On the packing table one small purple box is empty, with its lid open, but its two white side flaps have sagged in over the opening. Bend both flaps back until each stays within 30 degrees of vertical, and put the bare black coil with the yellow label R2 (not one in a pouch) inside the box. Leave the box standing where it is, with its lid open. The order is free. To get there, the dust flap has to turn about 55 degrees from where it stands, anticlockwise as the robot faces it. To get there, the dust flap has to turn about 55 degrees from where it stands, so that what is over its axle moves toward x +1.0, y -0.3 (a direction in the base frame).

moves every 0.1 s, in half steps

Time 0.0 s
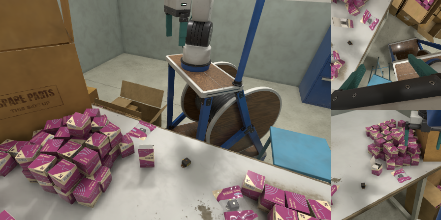C537 R512547416500600500468500595110

R500500500500500500493
R498500491500496500500
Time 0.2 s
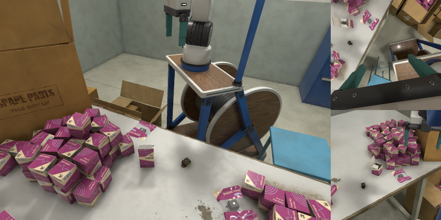C537 R512547416500600500468500595110

R494502477500488500473
R488508453500474500500
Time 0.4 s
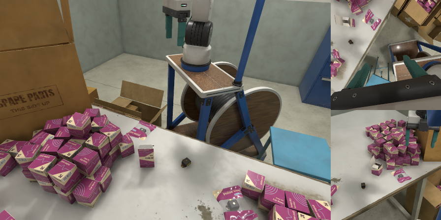C537 R511548413500600500464500593087

R479514427500460500475
R474526411500452500500
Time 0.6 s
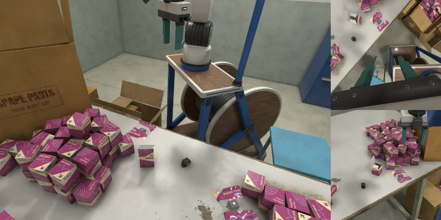C537 R509549405500600500450500587062

R473536406500450500481
R473546406500450500500
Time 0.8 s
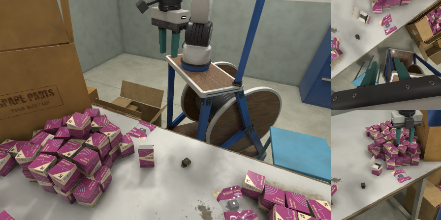C537 R505554392500600501431500572043

R472554409498450501484
R476562414497452500500
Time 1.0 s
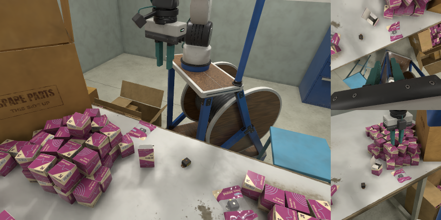C537 R502561382500600500418500558027

R477568418499454498495
R478572422500458500500
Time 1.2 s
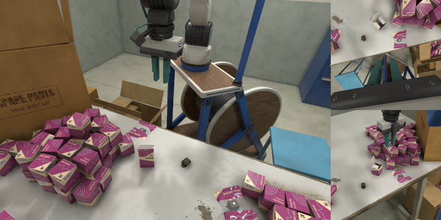C537 R499569373501600501410500543022

R479576424498460501500
R479580427498460501500
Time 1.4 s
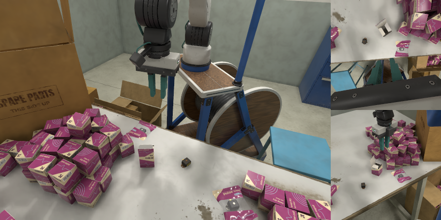C537 R497575367500600501405500532022

R478584432497462500500
R481582436497466500500
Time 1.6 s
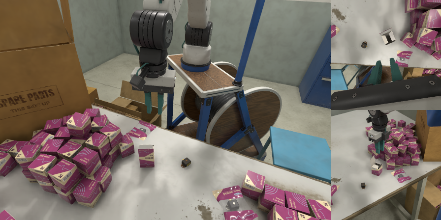C537 R494587358501600500401501514022

R483580441498468501500
R486566455498474501500
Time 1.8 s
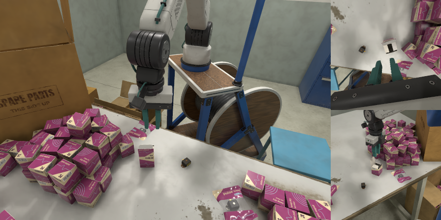C537 R493595351500600501400500502022

R490544469498484501500
R496520485498492501500
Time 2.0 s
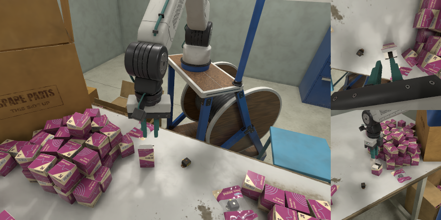C537 R492599348500600500400500497022

R499508496
hold
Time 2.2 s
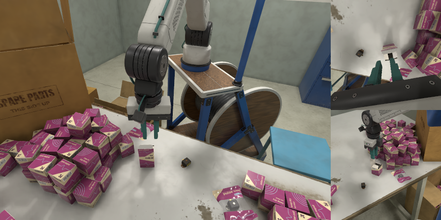C537 R492600348500600500400500496022

hold
R500502503
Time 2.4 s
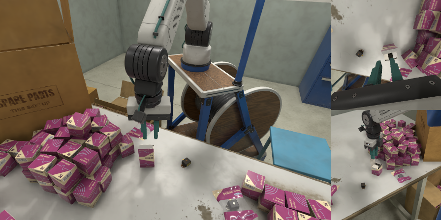C537 R492600348500600500400500496022

R502528506
R502552509
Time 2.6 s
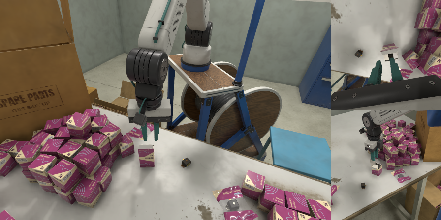C537 R492604349500600500400500497022

R501560507502502499500
R500554503
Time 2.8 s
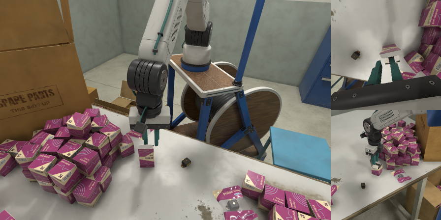C537 R492611350500600501400500497022

R501548502
R501544502498500501497
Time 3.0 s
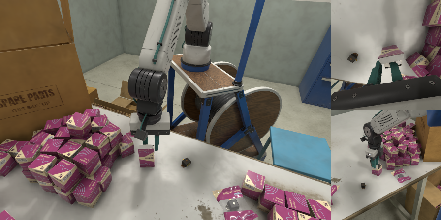C537 R492616350500600500400500497022

R500538500498500501496
R500530500
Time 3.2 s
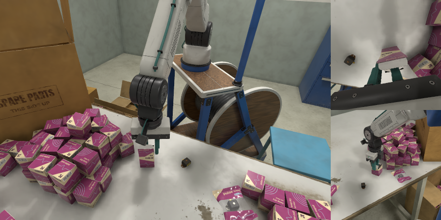C537 R492620350500600500400500497022

R500516500
hold
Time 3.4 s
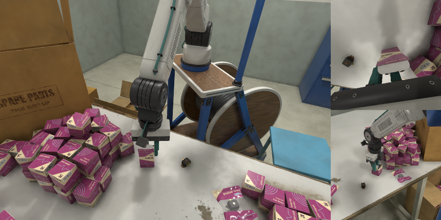C537 R492621350500600500400500497018

R500500500500500500497
hold
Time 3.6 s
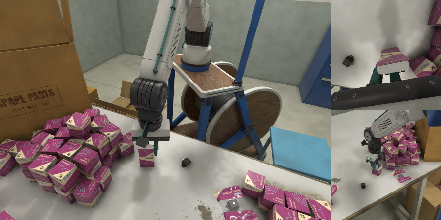C537 R492621350500600500400500497016

R503500500
hold
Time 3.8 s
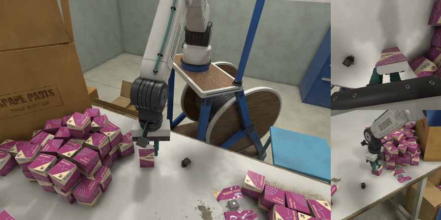C537 R492621350500600500400500497016

R504498499
R504498499
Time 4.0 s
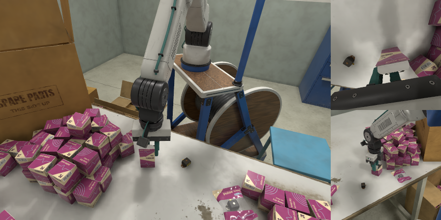C537 R493621350500600500400500497015

R504500502
R504500502500500500497
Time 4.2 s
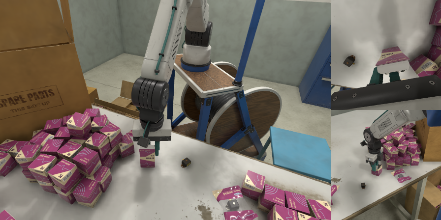C537 R493621350500600500400500497015

R504500499500500500496
R503500500
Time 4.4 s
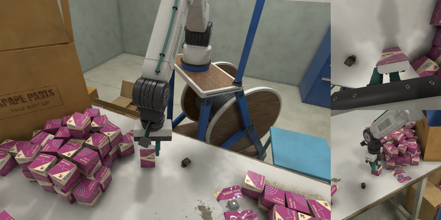C537 R494621350500600500400500497015

hold
hold
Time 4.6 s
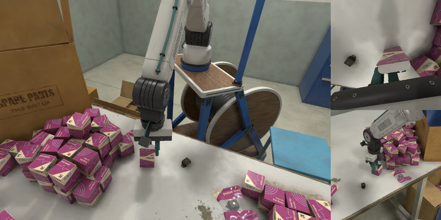C537 R494621350500600500400500497011

R500500500500500500497
hold
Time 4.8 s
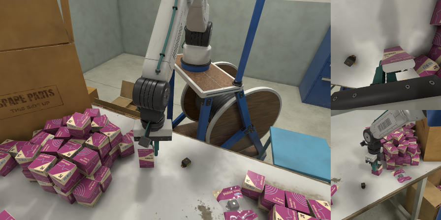C537 R494621350500600500400500497005

R500500500500500500497
hold
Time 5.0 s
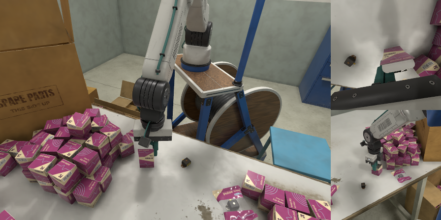C537 R494621350500600500400500497001

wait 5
R500500500500500500521
hold
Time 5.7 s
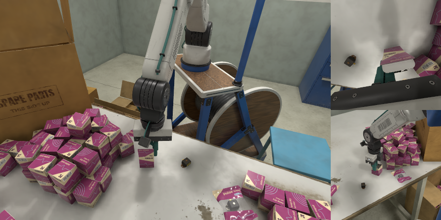C537 R494621350500600500400500497001

hold
hold
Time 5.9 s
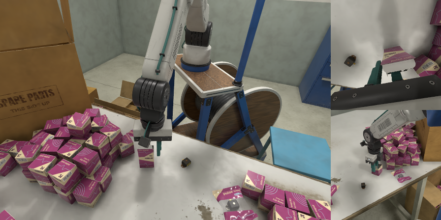C537 R494621350500600500400500497022

hold
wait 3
R500476500
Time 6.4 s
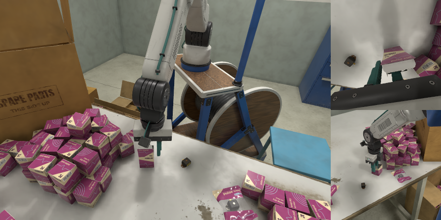C537 R494621350500600500400500497022

R500454500
R497450500
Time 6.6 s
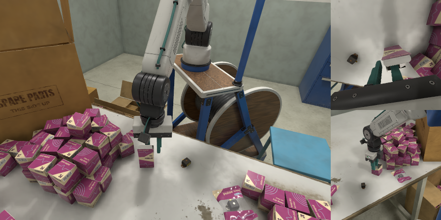C537 R494618350500600500400500497022

R493458501
R479468499
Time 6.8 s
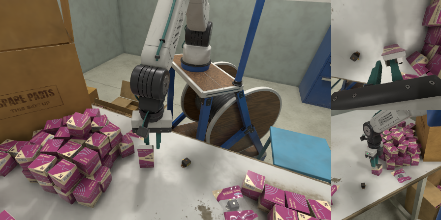C537 R493611350500600500400500497022

R466482499
R460498499
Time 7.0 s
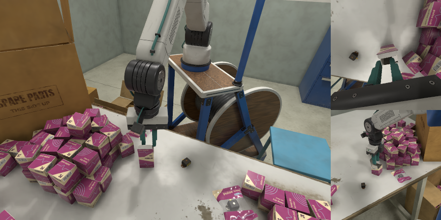C537 R489609350500600500400500497022

R463506499
R477516501
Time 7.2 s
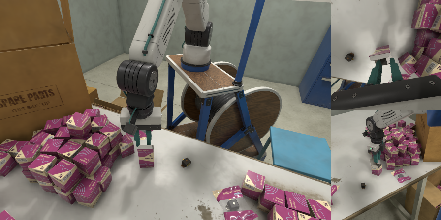C537 R485610349500600500400500497022

R493524501
R500534500
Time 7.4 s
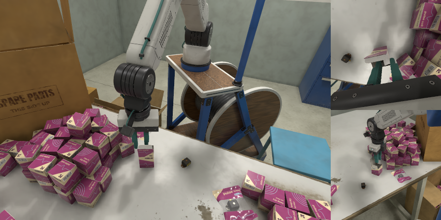C537 R484612350500600500400500497022

R500538500500500500497
R500536500
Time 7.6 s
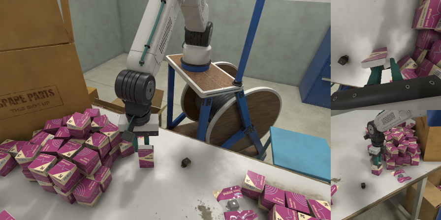C537 R484617349500600500400500497022

R500530500
R500518500
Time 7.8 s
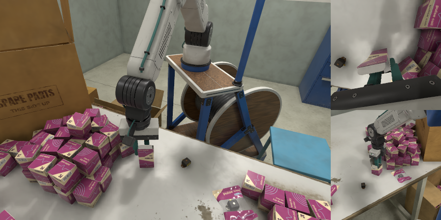C537 R484620349500600500400500497022

R500504500500500500497
R500500500
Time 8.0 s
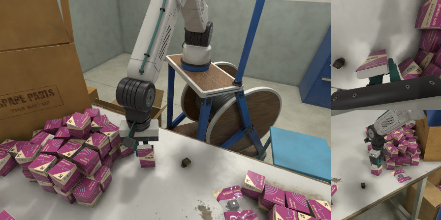C537 R484621349500600500400500497015

R498500501500500500497
R497500500
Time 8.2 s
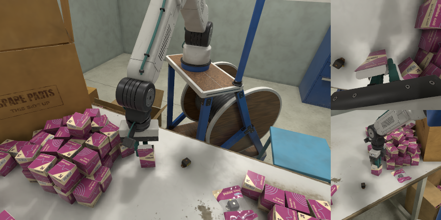C537 R484621349500600500400500497013

R497500500500500500497
R497500500
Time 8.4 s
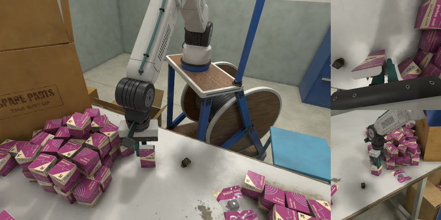C537 R483621349500600500400500497009

R496500501500500500497
hold
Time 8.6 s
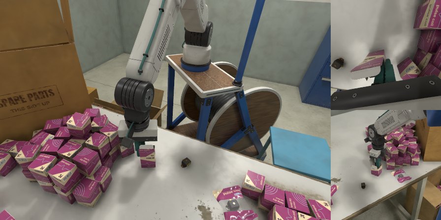C537 R483621349500600500400500497002

R497500500500500500497
R497498500
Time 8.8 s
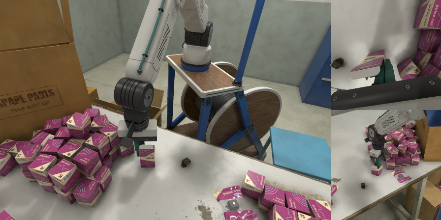C537 R483621349500600500400500497001

R497498500
R497500500
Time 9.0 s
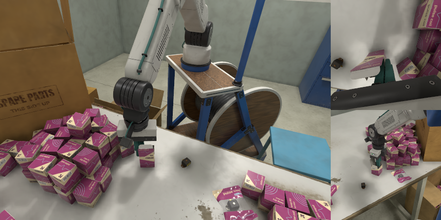C537 R482621349500600500400500497001

hold
hold
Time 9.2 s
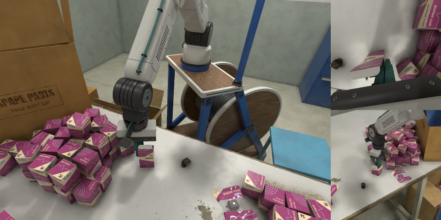C537 R482621349500600500400500497001

hold
R500500500500500500513
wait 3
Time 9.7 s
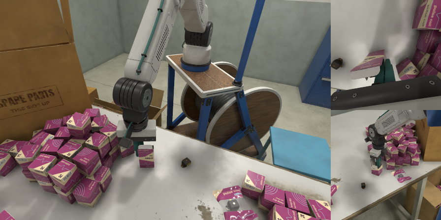C537 R482621349500600500400500497011

hold
hold
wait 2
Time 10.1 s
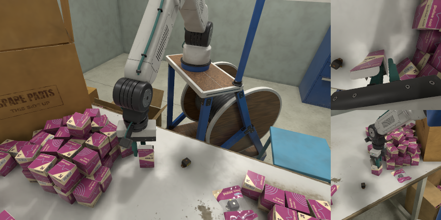C537 R482621349500600500400500497014

R501478502
R501456502
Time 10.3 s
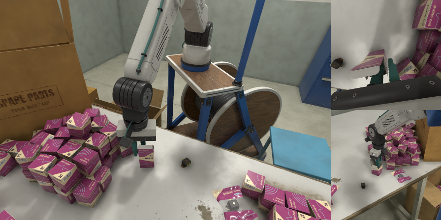C537 R482620350500600500400500497014

R502450499
R504458499
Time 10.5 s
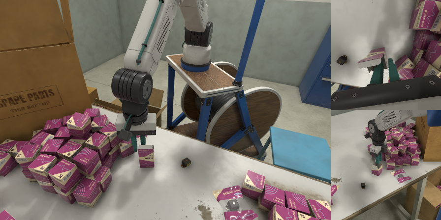C537 R482614350500600500400500497014

R513470500
R524486501
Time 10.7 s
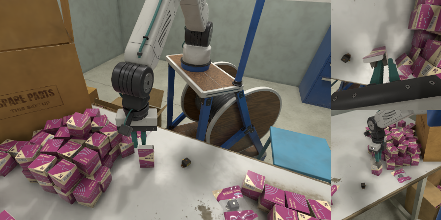C537 R483611349500600500400500497014

R525502503
R520514502
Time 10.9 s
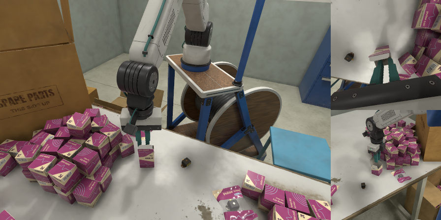C537 R486610350500600500400500497014

R511524501
R504528499500500500518
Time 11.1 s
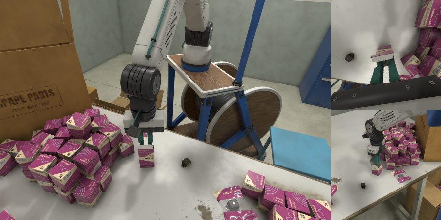C537 R488613350500600500400500497014

R500518500
R500506500
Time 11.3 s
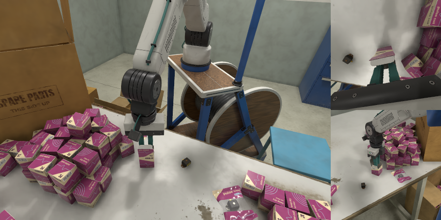C537 R488615350500600500400500497014

hold
hold
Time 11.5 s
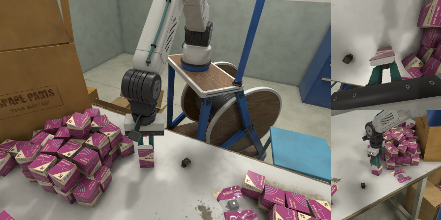C537 R488615350500600500400500497030

hold
hold
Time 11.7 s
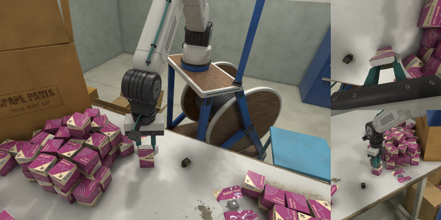C537 R488615350500600500400500497032

hold
hold
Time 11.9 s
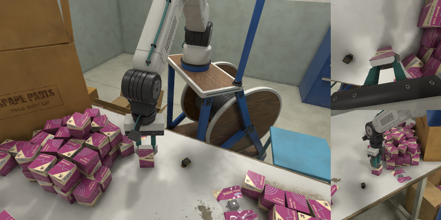C537 R488615350500600500400500497032

hold
hold
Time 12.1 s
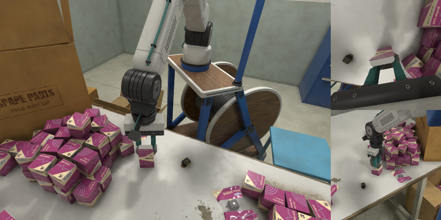C537 R488615350500600500400500497032

R500478500500500500503
R504456499500504500510
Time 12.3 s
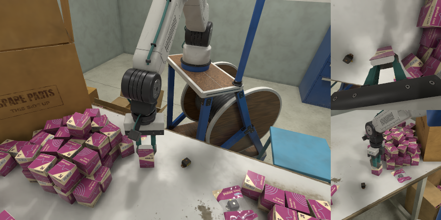C537 R488615350500600500400500497032

R519442498507518499500
R532442495514532499500
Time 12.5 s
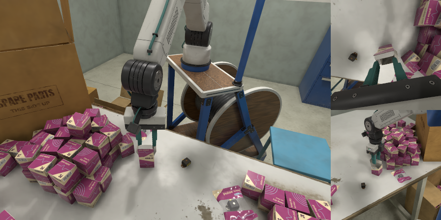C537 R490607349500600502400500504042

R545464492522544498500
R555492491526554494500
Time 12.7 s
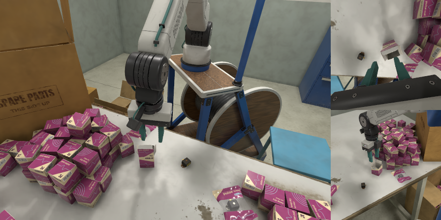C537 R494602348502600510402500520042

R561512489526558491500
R561518489524558488500
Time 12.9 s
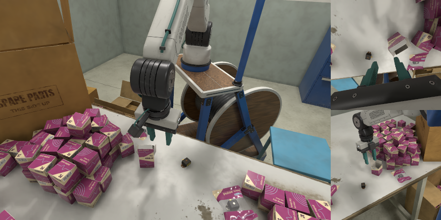C537 R501603347508598519409500542042

R564528487523558484500
R562532488522556482500
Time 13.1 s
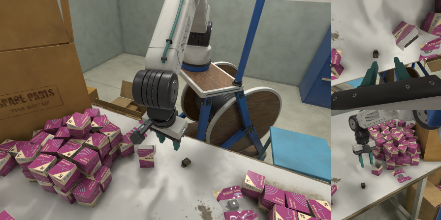C537 R508606346519595524421500561042

R550532488516546485500
R536528491510532490500
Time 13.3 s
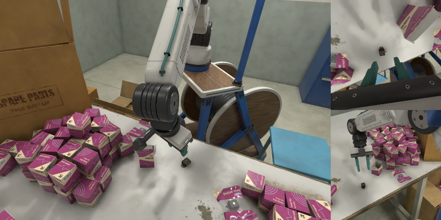C537 R514610344529592526433500575042

R517516496505516493500
R506504498
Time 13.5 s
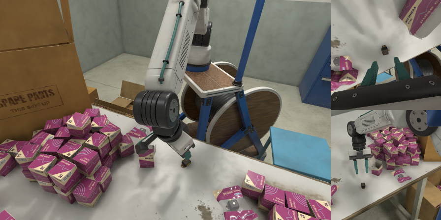C537 R517612344533591526439499579042

R500500500
hold
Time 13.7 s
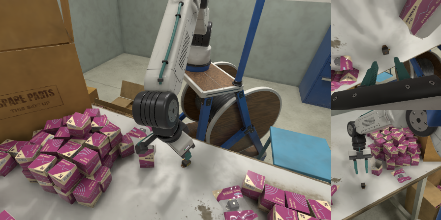C537 R517612344533591526439500579042

R500504500
R505524503
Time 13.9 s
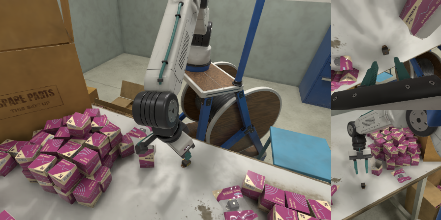C537 R517612344533591526439500579042

R512548508
R514562511
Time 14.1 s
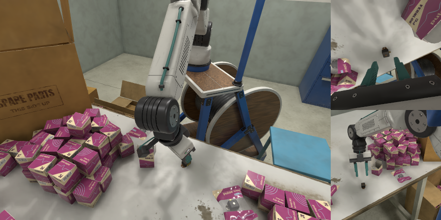C537 R517616344533591526439500579042

R514564511
R513548510
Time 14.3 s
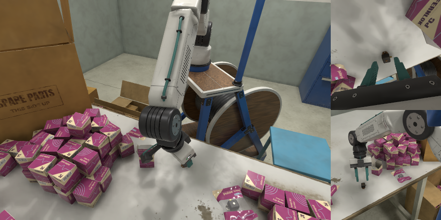C537 R519623345533591526439500579042

R509528508
R504512505
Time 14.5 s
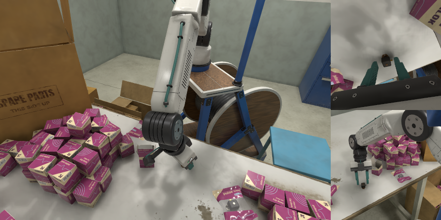C537 R521628347533591526439500579042

hold
hold
R500500500500500500473
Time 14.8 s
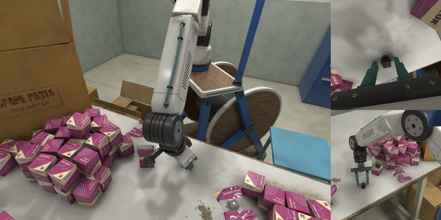C537 R521629347533591526439500579042

hold
hold
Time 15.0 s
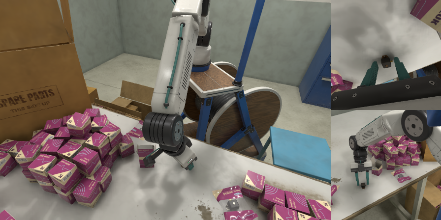C537 R521629347533591526439500579031

hold
hold
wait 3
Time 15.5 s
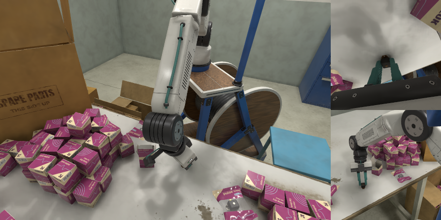C537 R521629347533591526439500579021

R496484495
R491466495500498500500
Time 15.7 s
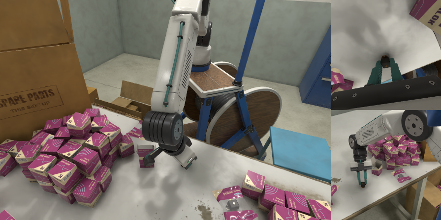C537 R520628346533591526439500579021

R483438495498494501500
R477416498497488505500
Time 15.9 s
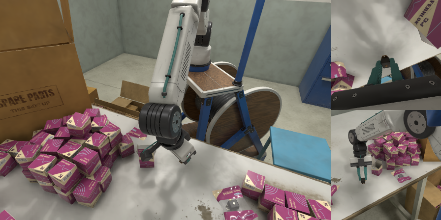C537 R518619346531591526436500577021

R463406505492472509500
R449412510487458513500
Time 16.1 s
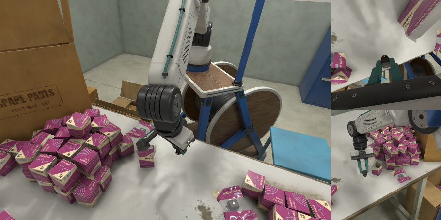C537 R513608347524593526427500568021

R440424515481450515500
R435438515479444515500
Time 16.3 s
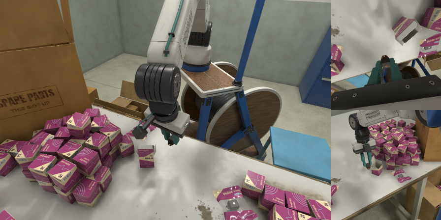C537 R508602348517596523417500556021

R432456514476442512500
R433474513475442510500
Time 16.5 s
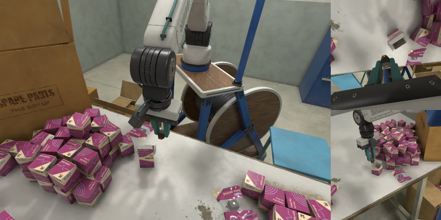C537 R501597349508598517407501536021

R438500512475444507500
R444526510475450505500
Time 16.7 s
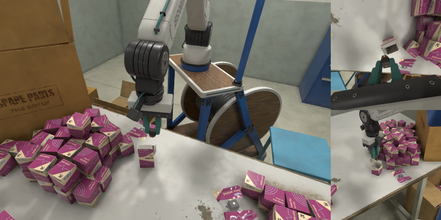C537 R492598351501600506401501510021

R462540508484466503500
R480540504491482502500
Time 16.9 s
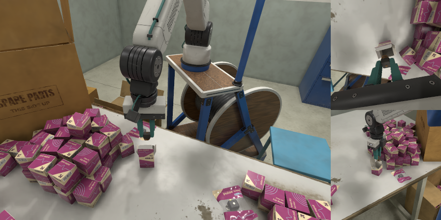C537 R488602352500600501400500499021

R493526501496492501500
hold
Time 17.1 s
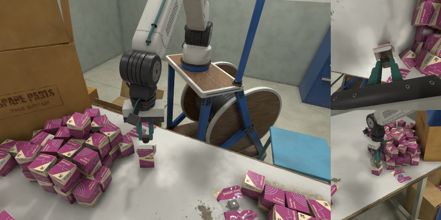C537 R488605352500600500400500497021

hold
hold
R501516494
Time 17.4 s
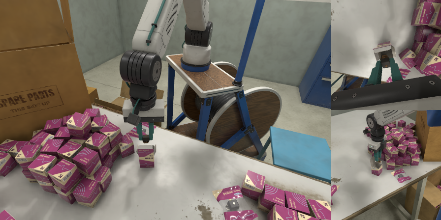C537 R488605352500600500400500497021

R500536490
R501550492
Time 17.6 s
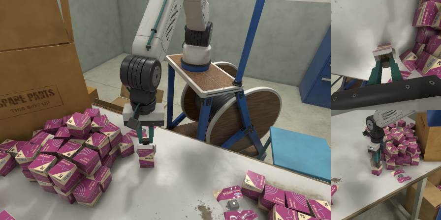C537 R488609351500600500400500497021

R502552496
R500552497
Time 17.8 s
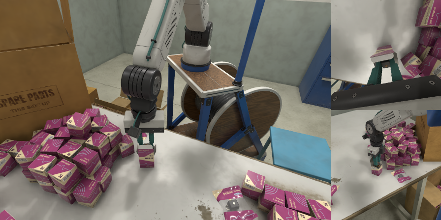C537 R488615350500600500400500497021

R500546500
R500536500
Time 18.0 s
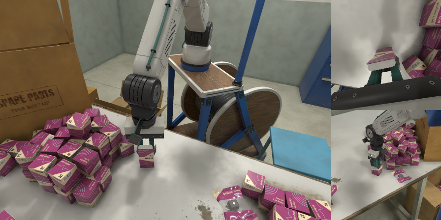C537 R488619350500600500400500497021

R500526500500500500510
R500512500500500500503
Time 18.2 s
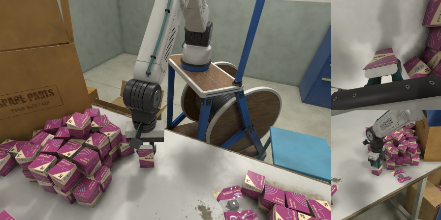C537 R488623350500600500400500497021

hold
R500500503
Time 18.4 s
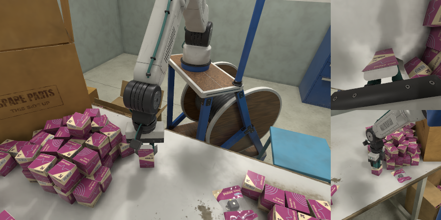C537 R488623350500600500400500497021

hold
R500500500
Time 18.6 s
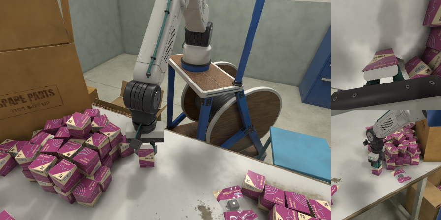C537 R488623350500600500400500497024

hold
hold
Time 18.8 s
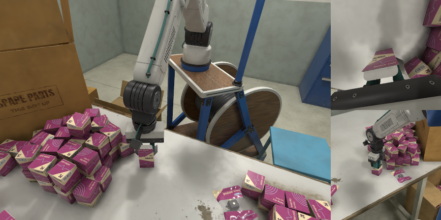C537 R488623350500600500400500497024

hold
hold
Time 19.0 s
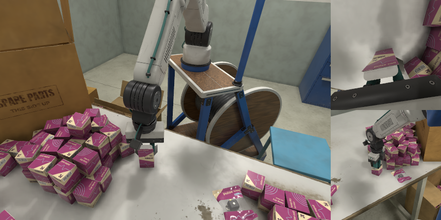C537 R488623350500600500400500497024

R500492500500500500496
R500482500
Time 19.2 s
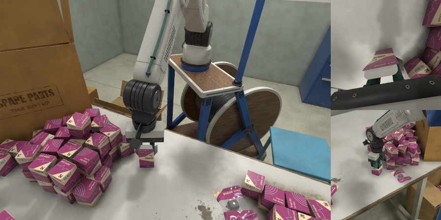C537 R488622350500600500400500497024

R500466500
R500454500
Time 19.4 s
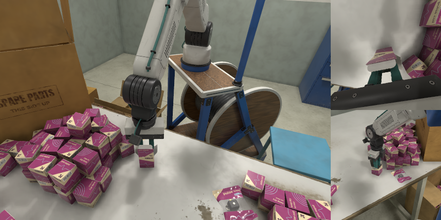C537 R488618350500600500400500497020

R500442500
R501430502500500500530
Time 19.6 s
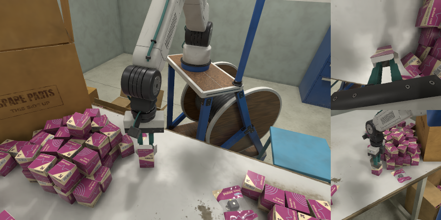C537 R488611350500600500400500497020

R499414506
R499410508
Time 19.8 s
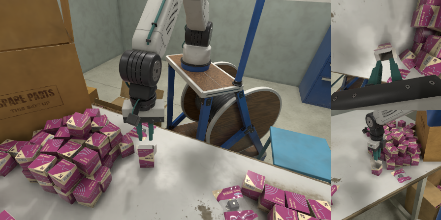C537 R488601351500600500400500497020

R501442507
R500482503
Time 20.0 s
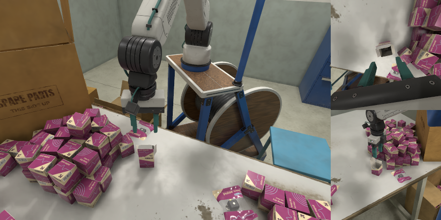C537 R488596351500600500400500497050

hold
hold
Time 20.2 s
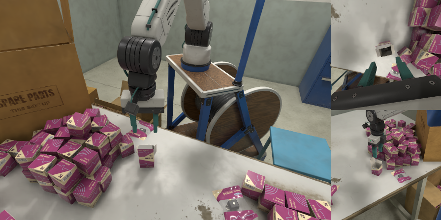C537 R488596351500600500400500497050

hold
hold
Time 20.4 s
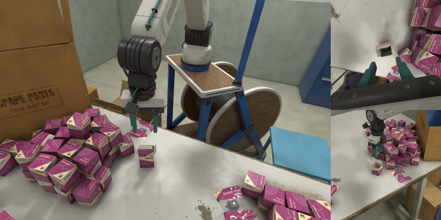C537 R488596351500600500400500497050

hold
hold
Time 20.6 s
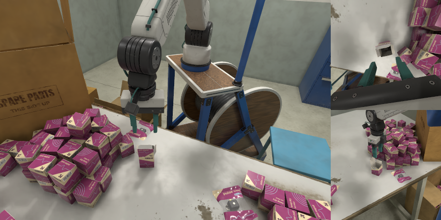C537 R488596351500600500400500497050

hold
hold
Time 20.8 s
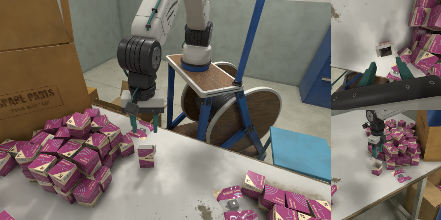C537 R488596351500600500400500497050

hold
hold
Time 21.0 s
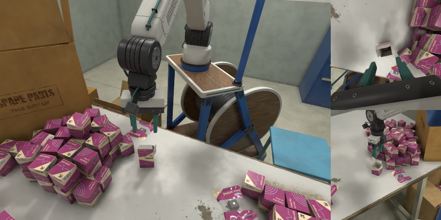C537 R488596351500600500400500497050

hold
hold
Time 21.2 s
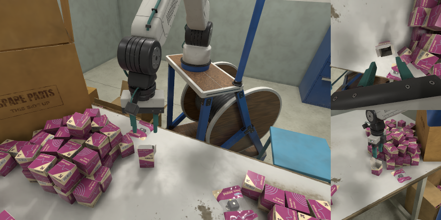C537 R488596351500600500400500497050

done
